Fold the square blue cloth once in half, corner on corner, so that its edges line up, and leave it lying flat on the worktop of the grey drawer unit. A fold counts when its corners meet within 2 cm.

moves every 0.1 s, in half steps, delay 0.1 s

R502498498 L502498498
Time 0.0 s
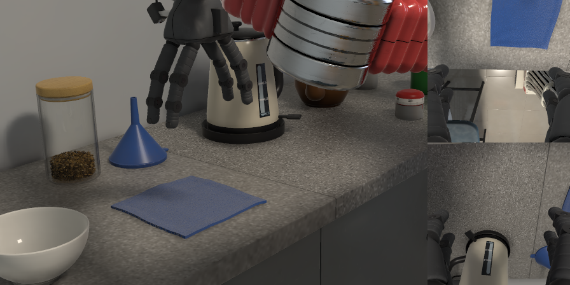C518 R545566567500600500431500428126t518426647i518574647m482574647r482426647e614518609 L494567483500600500569500572126t518574647i518426647m482426647r482574647e526530411

L498502504t500496500i500504500m500504500r500496500
L491508510t500493500i500507500m500507500r500492500
L483516517500502500500t500490500i500510500m500510500r500490500
L477522523t500490500i500510500m500510500r500490500e487492519
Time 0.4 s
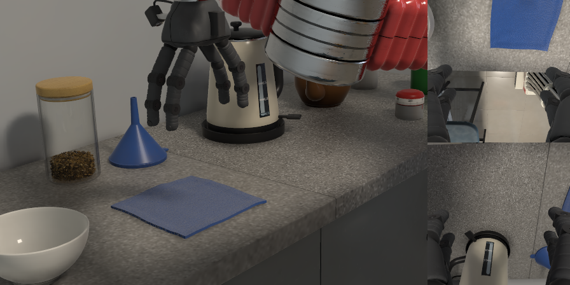C518 R546566566500600500431500428126t518426647i518574647m482574647r482426647e614518609 L492569485500600500569500572118t518567647i518433647m482433647r482566647e525529412

R500496500 L474526527t500491500i500511500m500511500r500490500e485496521
L472528528500502500500t500493500i500511500m500511500r500489500
L472526526t500495500i500511500m500511500r500489500
L474526527502502502500t500495500i500511500m500511500r500489500
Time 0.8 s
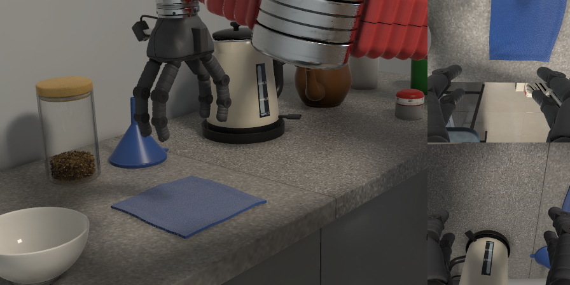C518 R545566567500600500431500428126t518426647i518574647m482574647r482426647e614518609 L486576491501600499570500571094t518557647i518446647m482446647r482554647e521526418

L474526527502502502500t500494500i500511500m500511500r500489500e484500525
L472528526t500493500i500511500m500511500r500489500
L472526526500502500500t500492500i500511500m500511500r500488500
L474526527t500491500i500512500m500512500r500488500
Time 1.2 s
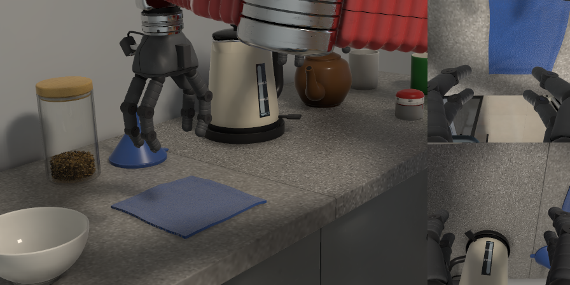C518 R545566567500600500431500428126t518426647i518574647m482574647r482426647e614518609 L480582497501600500571500570074t518549647i518459647m482459647r482541647e518525425

L474526527502502502500t500491500i500512500m500512500r500488500
L472526526502502502500t500491500i500512500m500512500r500488500
L477522523t500491500i500505500m500505500r500495500
L485516519500502500500t500490500i500506500m500506500r500494500
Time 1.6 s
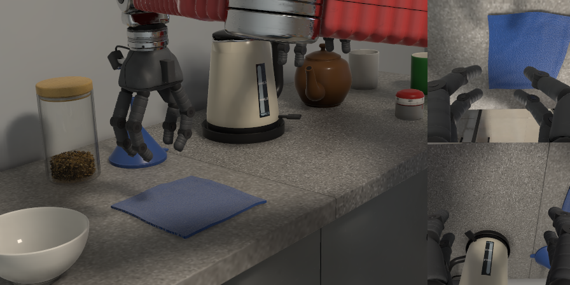C518 R545566567500600500431500428126t518426647i518574647m482574647r482426647e614518609 L474587502500600500572500569052t518539647i518471647m482471647r482529647e515525430

L493508510t500490500i500504500m500504500
L498500502
Lt500491498i500514496m500514496r500486496
Lt500498500i500501500m500501500r500499500
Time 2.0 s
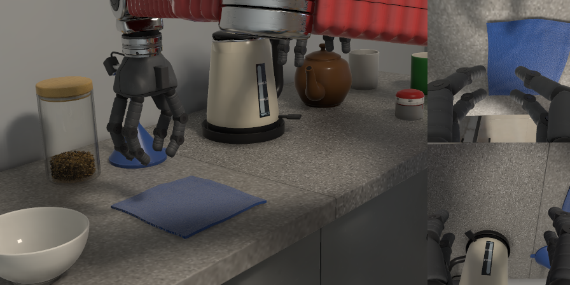C518 R545566567500600500431500428126t518426647i518574647m482574647r482426647e614518609 L473589504500600500573500569037t518528647i518476647m482476647r482525647e514524434

Lt500499500i500501500m500501500r500499500
Lt500499501i500494502m500494502r500506502
Lt500498500
L502494498i500498500m500498500r500502500
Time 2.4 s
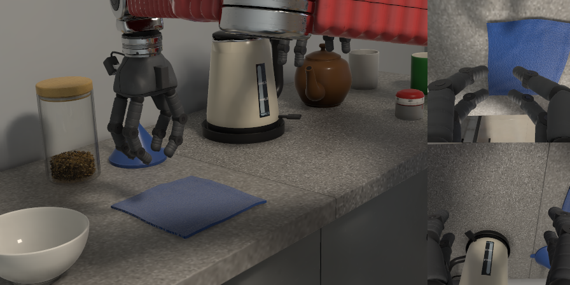C518 R545566567500600500431500428126t518426647i518574647m482574647r482426647e614518609 L473589504500600500573500569031t518524647i518477647m482477647r482523647e514524433

hold
hold
hold
L500520494
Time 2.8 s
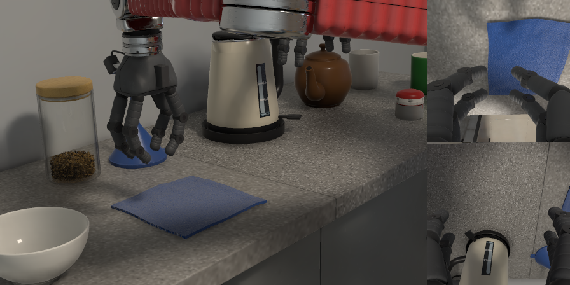C518 R545566567500600500431500428126t518426647i518574647m482574647r482426647e614518609 L473589504500600500573500569031t518524647i518476646m482476646r482524646e514524433

L499544490
L497560486e498528492
L497562490e498528494
L498564492
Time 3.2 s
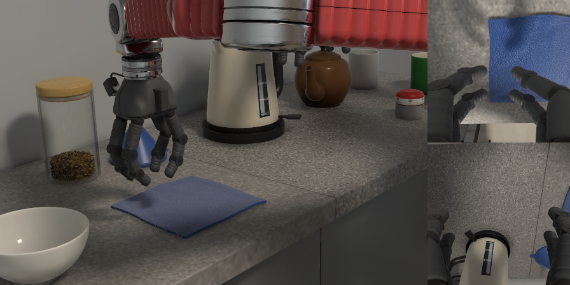C518 R545566567500600500431500428126t518426647i518574647m482574647r482426647e614518609 L472601502500600500573500569031t518524647i518476646m482476646r482524646e514529432

L500562496502498502500
L500546498
L502528498
L502510498
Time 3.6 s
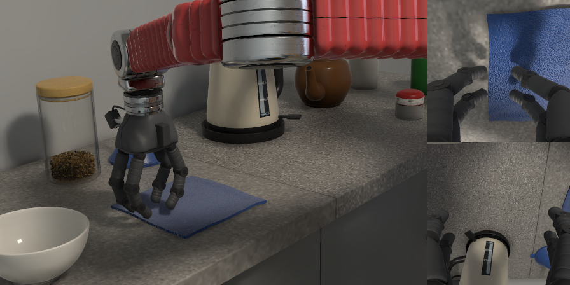C518 R545566567500600500431500428126t518426647i518574647m482574647r482426647e614518609 L472612501500600500572500569031t518524647i518476646m482476646r482524646e513532433

hold
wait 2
L500500500
L500506500498502500500
L502508498
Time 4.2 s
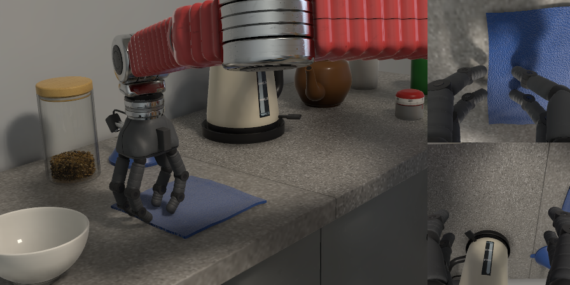C518 R545566567500600500431500428126t518426647i518574647m482574647r482426647e614518609 L472612501500600501572500569031t518524647i518476646m482476646r482524646e513533433

L502506498
L502504498
L500504498
hold
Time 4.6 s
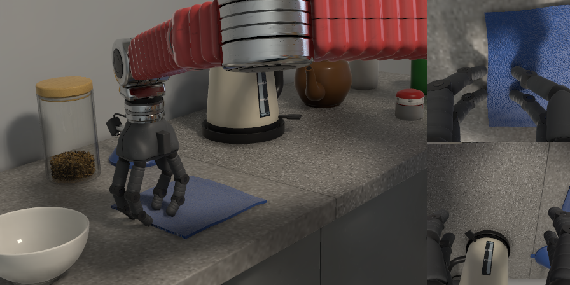C518 R546566567500600500431500428126t518426647i518574647m482574647r482426647e614518609 L472614502500600500573500569031t518523646i518476646m482476646r482523646e513533433

L500504498500500500500r500501501
Lt500497500i500503500m500503500r500498500
Lt500494499i500509498m500509498r500492499
Lt500482493i500526489m500526489r500475490
Lt500472486i500539478m500539478r500461479
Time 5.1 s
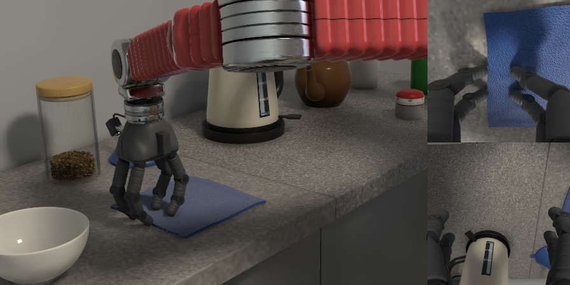C518 R546566567500600500431500428126t518426647i518574647m482574647r482426647e614518609 L472614502500600501573500569022t518520646i518481646m482481646r482520645e513533433

Lt500473485i500537477m500537477r500463477
L502500498t500479490i500528484m500529483r500470483
Lt500481491i500525486m500527485r500473485
L502502498t500483492i500523488m500525487r500475487
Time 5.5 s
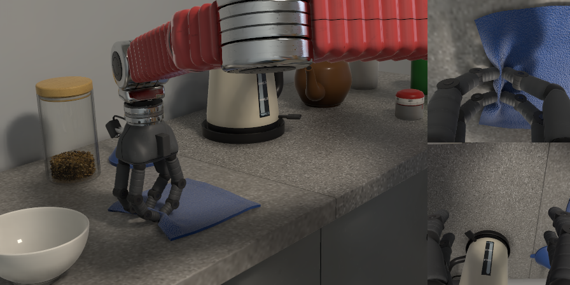C518 R545566567500600500431500428126t518426647i518574647m482574647r482426647e614518609 L472614501500600500573500569001t518510643i518493642m482492642r482509642e513533433

Lt500486494i500520490m500521490r500478489
L502504498t500490497i500514495m500515494r500484494
Lt500494498i500509497m500510496r500489496
Lt500496499i500505499m500506498r500493498
L502504498t500489496i500515493m500516493r500484493
Lt500482491i500524486m500526486r500474486
Lt500476486i500532479m500533478r500467478
Lt500475485i500534477m500535476r500465476
Lt500475485r500465476
hold
Lm500535476
Li500534477
hold
L502496500
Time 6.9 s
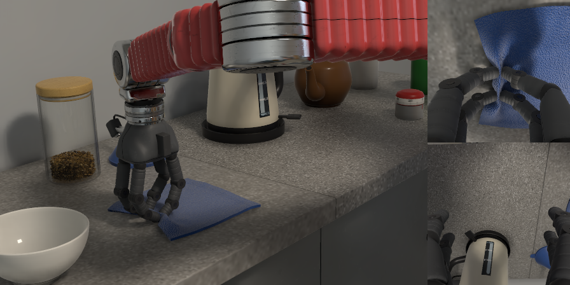C518 R546566567500600500431500428126t518426647i518574647m482574647r482426647e614518609 L472614501499600500573500569000t519509644i518493643m482492643r482509643e513533433

L504482500498498498500
L510466507
L515454515
L523454521
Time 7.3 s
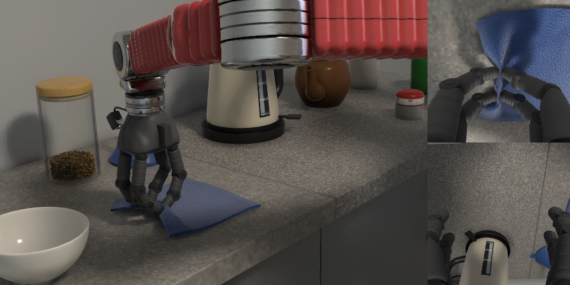C518 R545566567500600500431500428126t518426647i518574647m482574647r482426647e614518609 L474608503500600500572500569000t519509644i518493643m482492643r482509643e513532433

L531462526
L532472530
L530484528
L523492519
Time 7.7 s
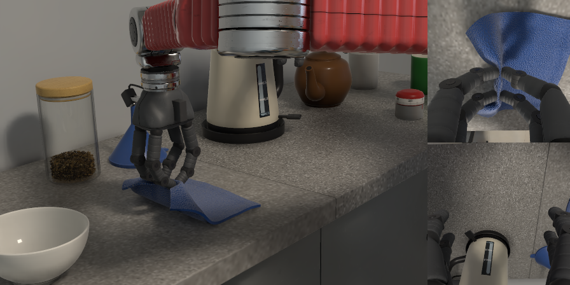C518 R545566567500600500431500428126t518426647i518574647m482574647r482426647e614518609 L479603508500600499572500569000t519509644i518493643m482492643r482509643e513530435

L512496509
hold
hold
hold
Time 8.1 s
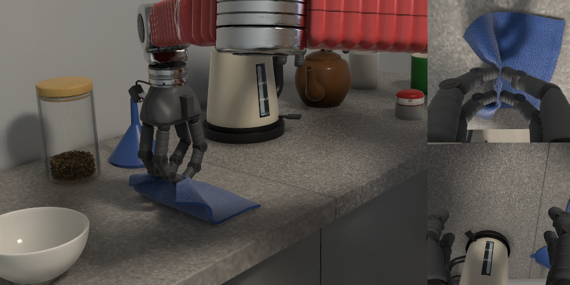C518 R545566567500600500431500428126t518426647i518574647m482574647r482426647e614518609 L481602510500600499572500569000t519509644i518493643m482492643r482509643e512529436

hold
hold
L514500509500502500500
L529502522
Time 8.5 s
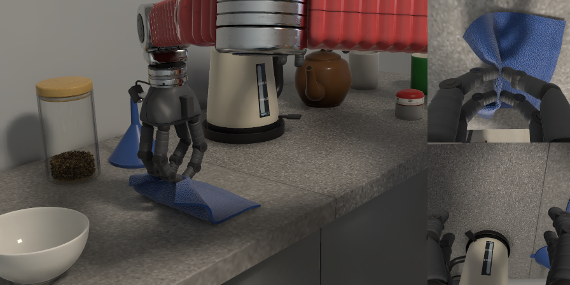C518 R545566567500600500431500428126t518426647i518574647m482574647r482426647e614518609 L482603511501600499572500569000t519509644i518493643m482492643r482509643e512529436

L536510528502504500500e495494518
L536518528502504500500
L533524526502504500500
L529526522
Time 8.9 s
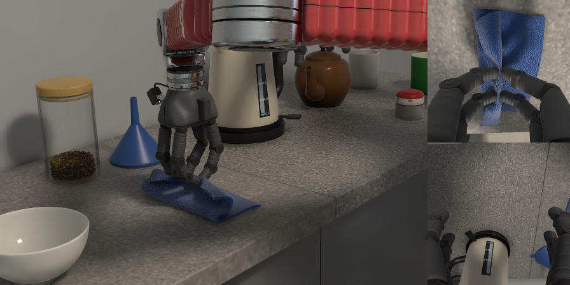C518 R545566567500600500431500428126t518426647i518574647m482574647r482426647e614518609 L489607517500600500574500567000t519509644i518493643m482492643r482509643e511529440

L521520517500502500500
L515512511500502500500i500533477m500534477
L508504504t500483491i500523487m500525486r500475486
Lt500500499i500502499m500503499r500497498
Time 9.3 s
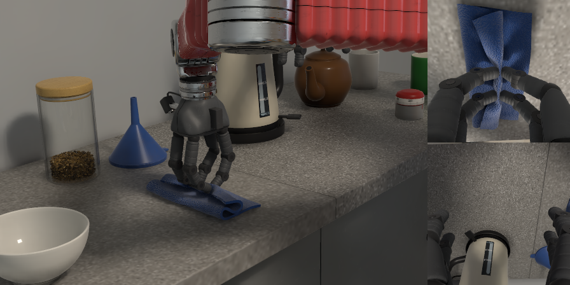C518 R545566567500600500431500428126t518426647i518574647m482574647r482426647e614518609 L492610520500600500575500566000t519509644i518493643m482492643r482509644e510530443

Lt500513502i500485503m500486503r500513502
Lt500515502i500482503m500483503r500516502
Lt500514502i500481503m500482503r500517503
Lt500506501i500491502m500491501r500508502
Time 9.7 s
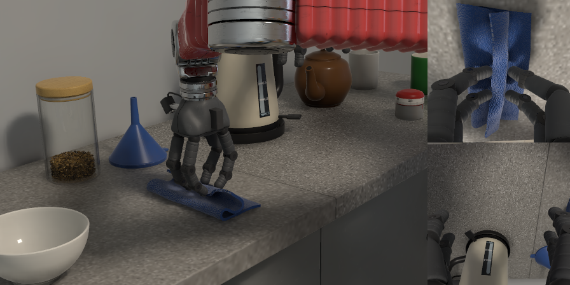C518 R545566567500600500431500428126t518426647i518574647m482574647r482426647e614518609 L492610520500600500575500566030t519524646i518478646m482478646r482523646e510530443

Lt500501501i500498501m500498501r500502501
L502498500t500499500i500502500m500503500r500497500
L510498507t500492498i500512497m500513497r500488497
L519498515t500486495i500520493m500521493r500480493
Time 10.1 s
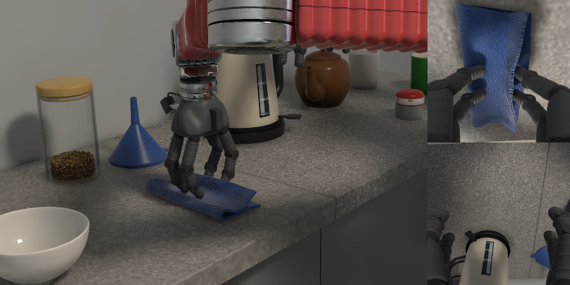C518 R545566567500600500431500428126t518426647i518574647m482574647r482426647e614518609 L492610520500600500575500566033t519525647i518476647m482476647r482524647e510530443

L529496524t500489497i500515495m500515495r500486495
L534496528t500495500i500506499m500505499r500494499
L536496530t500501502i500498502m500498502r500502502
L532492528i500496503m500497502r500503502e496488528
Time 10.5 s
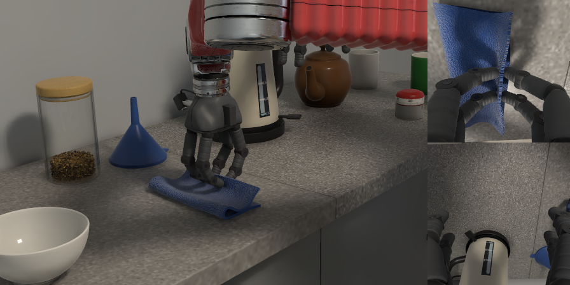C518 R545566567500600500431500428126t518426647i518574647m482574647r482426647e614518609 L499610526500600500575500566007t519513644i518491643m482490643r482511643e509529448

L529482524m500498502r500502502
L521472517t500501501i500497502m500498502r500502502
L514478509t500504501i500493502m500493502r500506502
Lt500508502i500490502m500490502r500509502
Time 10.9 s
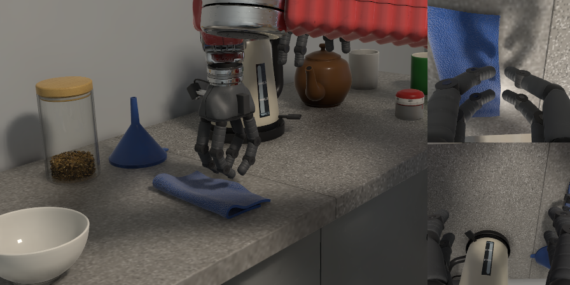C518 R545566567500600500431500428126t518426647i518574647m482574647r482426647e614518609 L503607530500600500575500566011t519515646i518487645m482487645r482513645e509527451

Lt500509501i500490501m500489501r500510501
hold
Li500496500
L498500496500500502500m500499500
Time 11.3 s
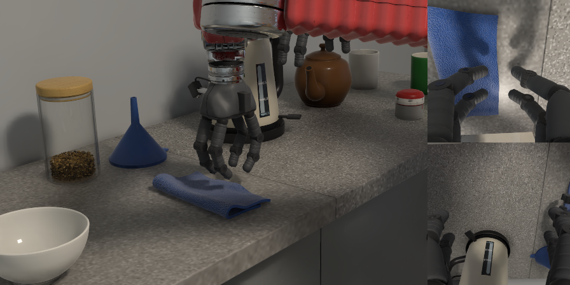C518 R545566567500600500431500428126t518426647i518574647m482574647r482426647e614518609 L504607530500600500575500566031t519524647i518477646m482476647r482523647e509526451

L490510491496500504500
L489520489494500506500
L492526492496500506500
L496522496
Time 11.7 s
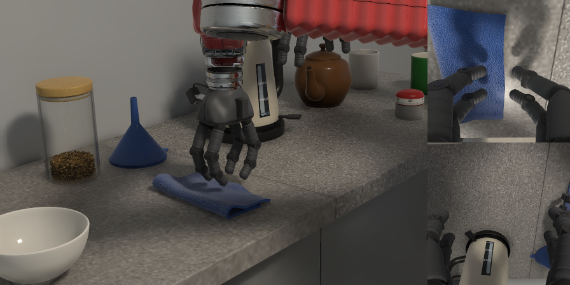C518 R545566567500600500431500428126t518426647i518574647m482574647r482426647e614518609 L501611529497600497575504566032t519524647i518476646m482476647r482524647e508527452

L500512498
hold
L502498498
hold
L502498498498500502500
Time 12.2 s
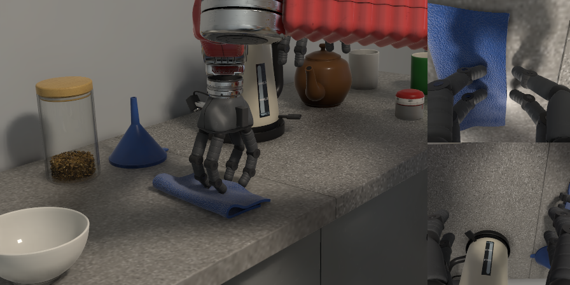C518 R545566567500600500431500428126t518426647i518574647m482574647r482426647e614518609 L501612529496600497575505566032t519524647i518476646m482476647r482524647e508528452

L502502498494500506500
L502502498492500508500
L502502498
Lt500497500i500502500m500503500r500497500
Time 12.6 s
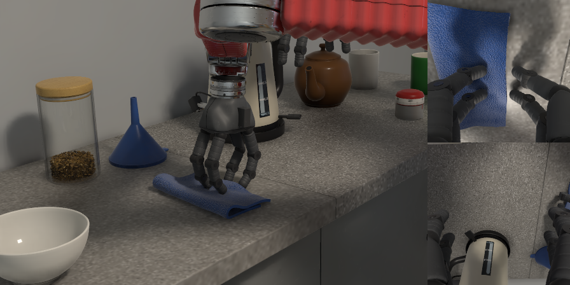C518 R545566567500600500431500428126t518426647i518574647m482574647r482426647e614518609 L501613528493599493574510566032t519524647i518476646m482476647r482524647e508527455

Lt500497499i500504499m500504499r500496499
Lt500487496i500517495m500517494r500482494
L502500500t500478490i500531486m500531485r500469485
L502502500t500501501i500498501m500498501r500502501
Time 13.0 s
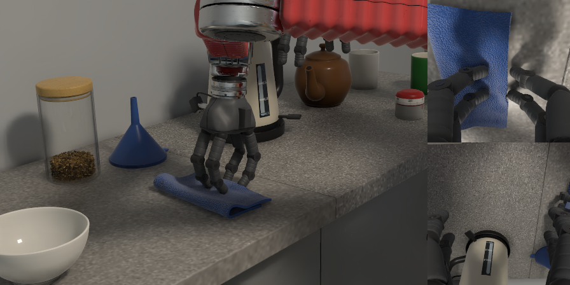C518 R545566567500600500431500428126t518426647i518574647m482574647r482426647e614518609 L501613528493599493574510566015t519516644i518485644m482486644r482514644e508528455

Lt500503502i500496503m500497503r500503503
L500500498t500500502i500500502m500503501r500497501
Lt500496500i500503500m500504500r500495499
L500502498t500498500i500501500m500502500r500497500
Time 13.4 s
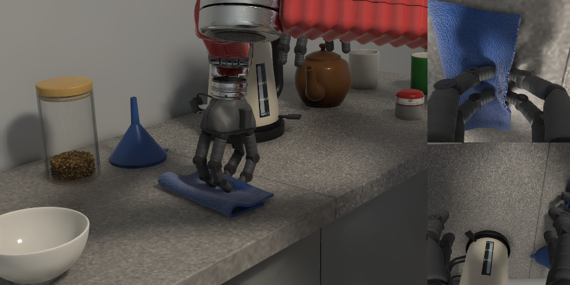C518 R545566567500600500431500428126t518426647i518574647m482574647r482426647e614518609 L501614528493599493574510566007t519513645i518490644m482490643r482510644e508528455

Li500499501m500500501r500500501
L502504500t500501501i500498502m500498502r500501501
Lt500502501i500497502m500498502r500502501
L500502498
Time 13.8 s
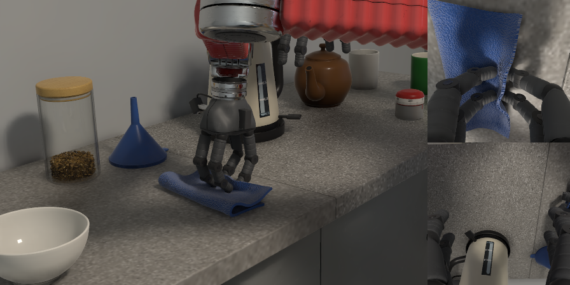C518 R546566567500600500431500428126t518426647i518574647m482574647r482426647e614518609 L501614528493599493574510566007t519513645i518490644m482490644r482510645e508528455

Lt500502501i500496502m500496502r500503501
Lt500502501i500495502r500503501
Lt500495499i500504499m500505499r500493498
Lt500487495i500515494m500515494r500482492
Lt500482491i500523488m500524488r500473486
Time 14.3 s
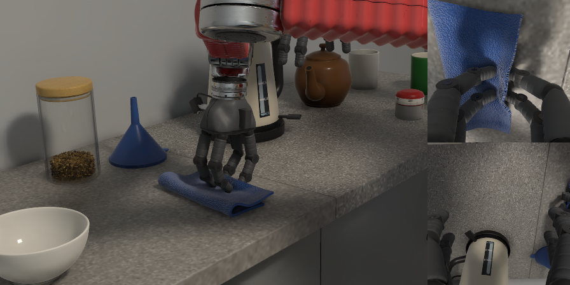C518 R546566567500600500431500428126t518426647i518574647m482574647r482426647e614519609 L501614528493599493574510566008t519514646i518489644m482490644r482512646e508528455

Lt500478488i500529482m500531481r500468480
Lt500475484i500534477m500536475r500463474
L502502498t500475484
Lt500475484i500534476m500536475r500463473
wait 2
L500490496502502498500
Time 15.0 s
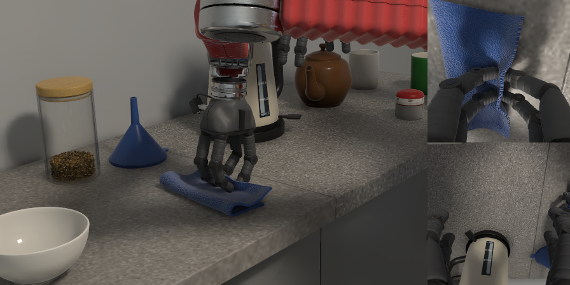C518 R545566567500600500431500428126t518426647i518574647m482574647r482426647e614518609 L501614528493599493574510566000t519508644i518493643m482492643r482508644e508528455

L496480494506504494500
L489474487508504492500
L481476483506502492500
L477482481506502494500
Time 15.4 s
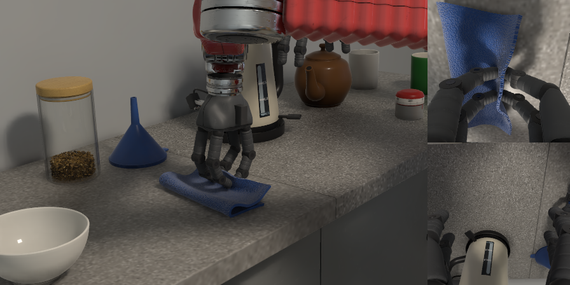C518 R545566567500600500431500428126t518426647i518574647m482574647r482426647e614518609 L500610527496600497576505565000t519509644i518493643m482493643r482508644e509528449

L477488481506502494500i500534477
L485492485
hold
hold
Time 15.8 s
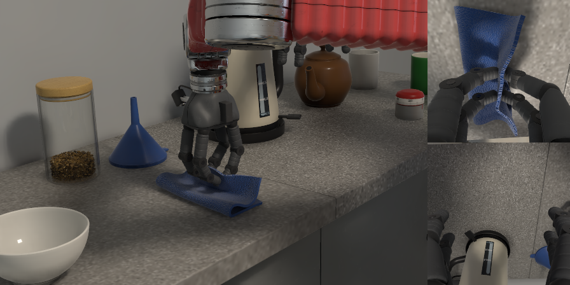C518 R545566567500600500431500428126t518426647i518574647m482574647r482426647e614518609 L496608523500600500577500564000t519509644i518494643m482493643r482508644e510529445

L502498500
hold
hold
hold
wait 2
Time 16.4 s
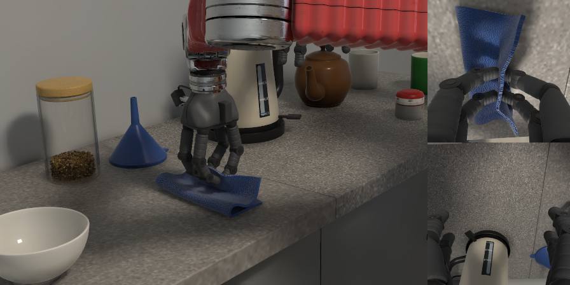C518 R545566567500600500431500428126t518426647i518574647m482574647r482426647e614518609 L496609524500600500577500564000t519509644i518494643m482493644r482508644e510529445

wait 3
Lt500481489i500527484m500528483r500470481
Lt500497498i500506497m500508496r500491495
Lt500512502i500487503m500488502r500511501
Lt500515502i500482504m500483503r500516502
Lt500516502i500479504m500480503r500518502
Lt500507501i500489502m500489502r500511502
Li500497500m500497500r500503500
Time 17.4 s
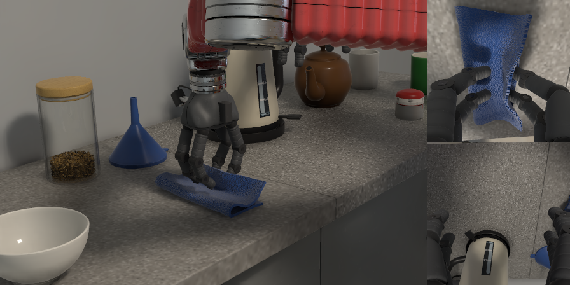C518 R545566567500600500431500428126t518426647i518574647m482574647r482426647e614518609 L496609524500600500577500564028t519523646i518479646m482479646r482521646e510529445

hold
Lt500494499i500510498m500509498r500491498
Lt500489496i500517494m500516495r500484495
Lt500488496i500518494m500517495r500483495
Lt500493499i500509498m500509498r500491498
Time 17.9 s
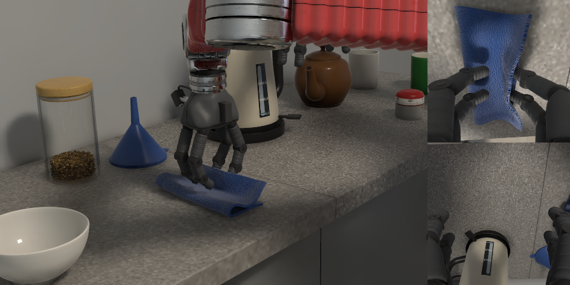C518 R545566567500600500431500428126t518426647i518574647m482574647r482426647e614518609 L496609524500600500577500564021t519520645i518483645m482482645r482518645e510529445

Lt500499501i500500501m500501501r500499501
Li500497503m500497503r500503503
Lt500501501r500502502
hold
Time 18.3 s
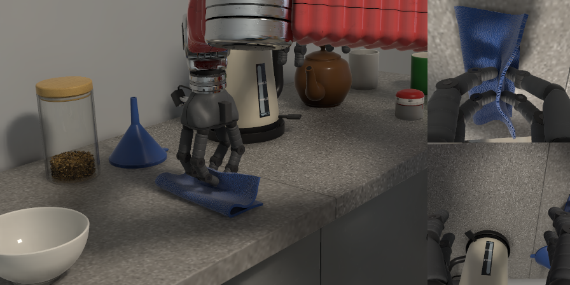C518 R545566567500600500431500428126t518426647i518574647m482574647r482426647e614518609 L496609524500600500577500564008t519514644i518490644m482489644r482512644e510529445

Lt500501501i500499501m500499501r500501501
Li500499501
hold
Li500499501m500499501r500501501
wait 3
Lt500496499i500506498m500506498r500494498
Lt500486494i500520490m500520490r500480490
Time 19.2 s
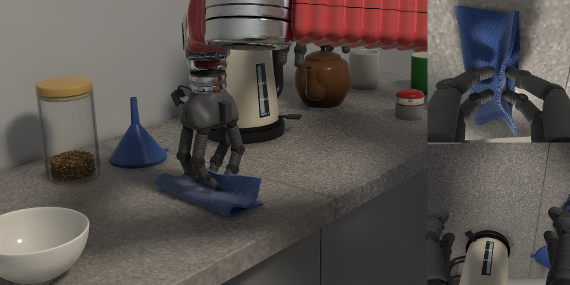C518 R545566567500600500431500428126t518426647i518574647m482574647r482426647e614518609 L496609524500600500577500564010t519514645i518488646m482487646r482513646e510529445

Lt500476487i500533479m500534479r500466479
Lt500474485i500535475m500536475r500464475
Li500534476
hold
L500494498
L494486494
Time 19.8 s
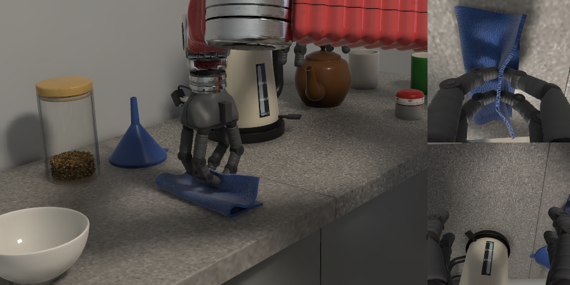C518 R545566567500600500431500428126t518426647i518574647m482574647r482426647e614518609 L496609524500600500577500564000t519509644i518493643m482492643r482508643e510529445

L489476487
L481466481
L473460476
L471464474
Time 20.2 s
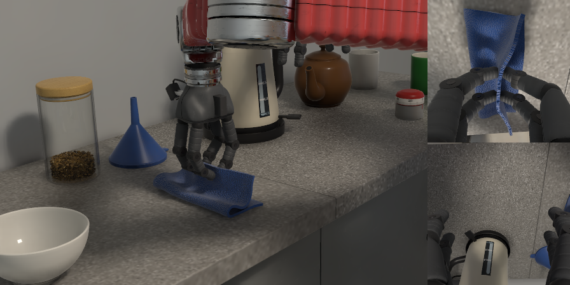C518 R545566567500600500431500428126t518426647i518574647m482574647r482426647e614518609 L492603521500600500577500564000t519509644i518493643m482492643r482508643e511528441

L477472479
L489486489
L498494496
hold
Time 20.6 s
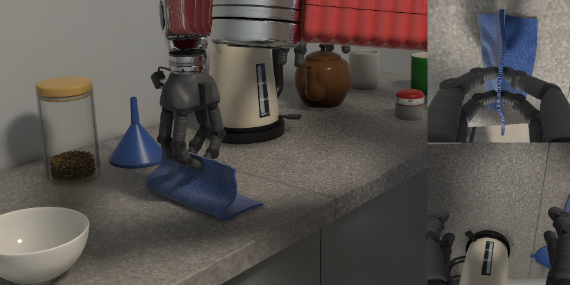C518 R545566567500600500431500428126t518426647i518574647m482574647r482426647e614518609 L488599517500600500577500564000t519509644i518493643m482492643r482508643e511528439

hold
hold
hold
hold
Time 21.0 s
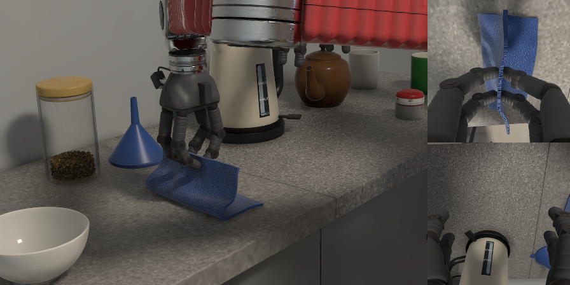C518 R545566567500600500431500428126t518426647i518574647m482574647r482426647e614518609 L488599517500600500577500564000t519509644i518493643m482492643r482508643e511528439

hold
hold
hold
hold
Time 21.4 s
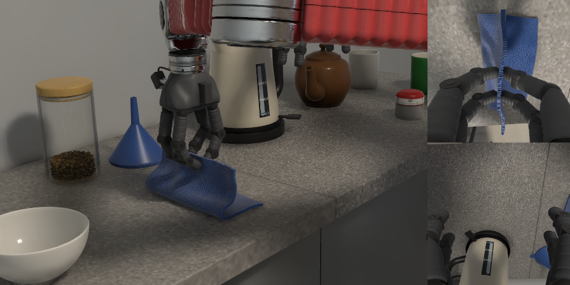C518 R545566567500600500431500428126t518426647i518574647m482574647r482426647e614518609 L488599517500600500577500564000t519509644i518493643m482492643r482508643e511528439

hold
hold
hold
hold
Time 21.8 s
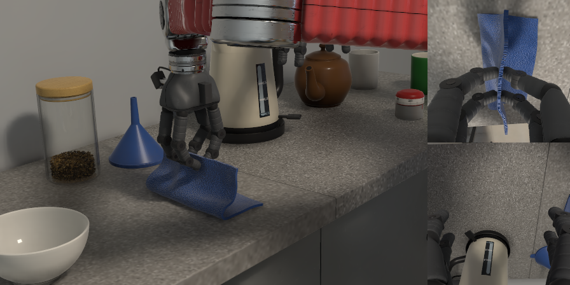C518 R545566567500600500431500428126t518426647i518574647m482574647r482426647e614518609 L488599517500600500577500564000t519509644i518493643m482492643r482508643e511528439

hold
hold
L508512504e497498510
L515528511e495500516
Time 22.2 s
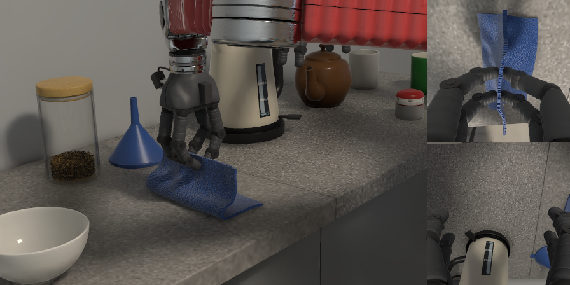C518 R545566567500600500431500428126t518426647i518574647m482574647r482426647e614518609 L488599517500600500577500564000t519509644i518493643m482492643r482508643e511528439

L523538517500498500500e493506522
L529542520e493510522
L527534518500498500500e495506518
L521520515
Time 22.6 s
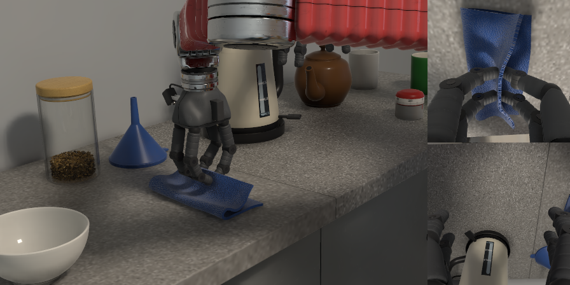C518 R545566567500600500431500428126t518426647i518574647m482574647r482426647e614518609 L493608521500600500576500565000t519509644i518493643m482492643r482508643e510528443

L512508509
R502496498
L502498498
hold
Li500534477m500534477r500465477
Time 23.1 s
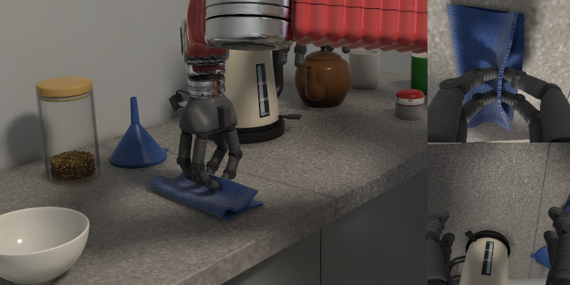C518 R545566567500600500431500428126t518426647i518574647m482574647r482426647e614519609 L495610523500600500576500565000t519509644i518493643m482492643r482508643e510529445

Lt500487492i500521487m500522487r500478487
Lt500509501i500494500m500495500r500504500
Lt500524503i500474503m500475503r500525503
Lt500527503i500469504m500470503r500529503
Lr500526502
Lt500507501i500488501m500489501r500511501
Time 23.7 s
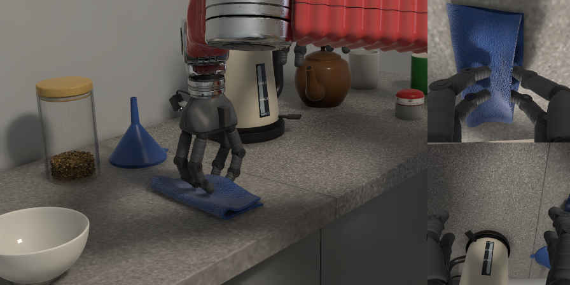C518 R545566567500600500431500428126t518426647i518574647m482574647r482426647e614519609 L495610523500600500576500565046t519532646i518471646m482470646r482530646e510529445

Lt500501500i500497500r500503500
L502496500
L506490502m500501500r500499500
L512482507
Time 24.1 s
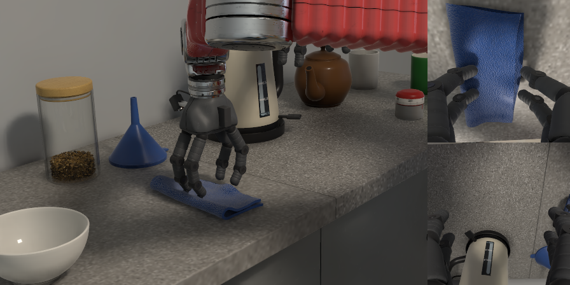C518 R545566567500600500431500428126t518426647i518574647m482574647r482426647e614519609 L495610523500600500576500565055t519536646i518464647m482464647r482536647e510529445

L515466511
L515450511
L512428509
L508414504
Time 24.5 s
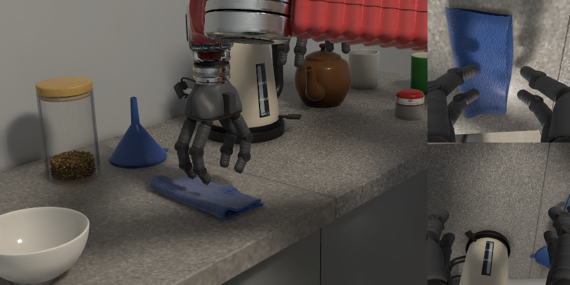C518 R545566567500600500431500428126t518426647i518574647m482574647r482426647e614519609 L498602525500600500576500565055t519536646i518464647m482464647r482536647e510526445

L504404502
L502404500e508464496
L502416498
L502434498
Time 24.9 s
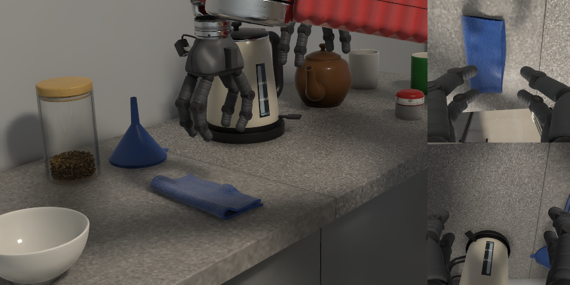C518 R545566567500600500431500428126t518426647i518574647m482574647r482426647e614518609 L499583526500600500576500565055t519536646i518464647m482464647r482536647e512519444

L502464498
hold
hold
hold
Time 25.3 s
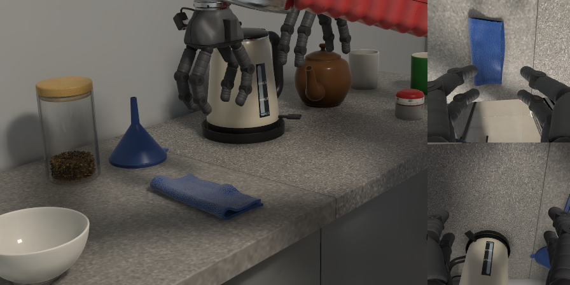C518 R545566567500600500431500428126t518426647i518574647m482574647r482426647e614519609 L499576526500600500576500565055t519536646i518464647m482464647r482536647e512518445

hold
hold
hold
hold
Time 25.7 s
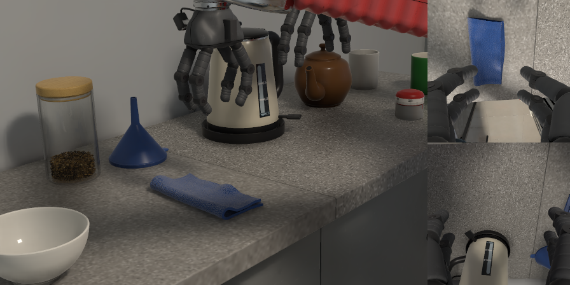C518 R545566567500600500431500428126t518426647i518574647m482574647r482426647e614518609 L499576526500600500576500565055t519536646i518464647m482464647r482536647e512518445

hold
hold
hold
hold
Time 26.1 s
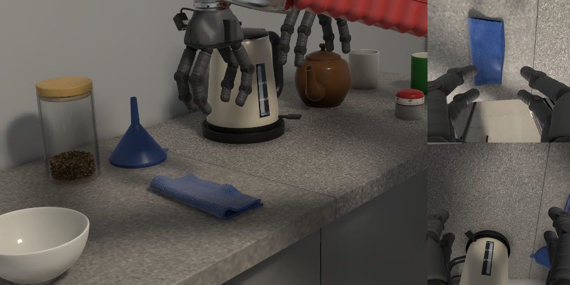C518 R545566567500600500431500428126t518426647i518574647m482574647r482426647e614518609 L499576526500600500576500565055t519536646i518464647m482464647r482536647e512518445

done
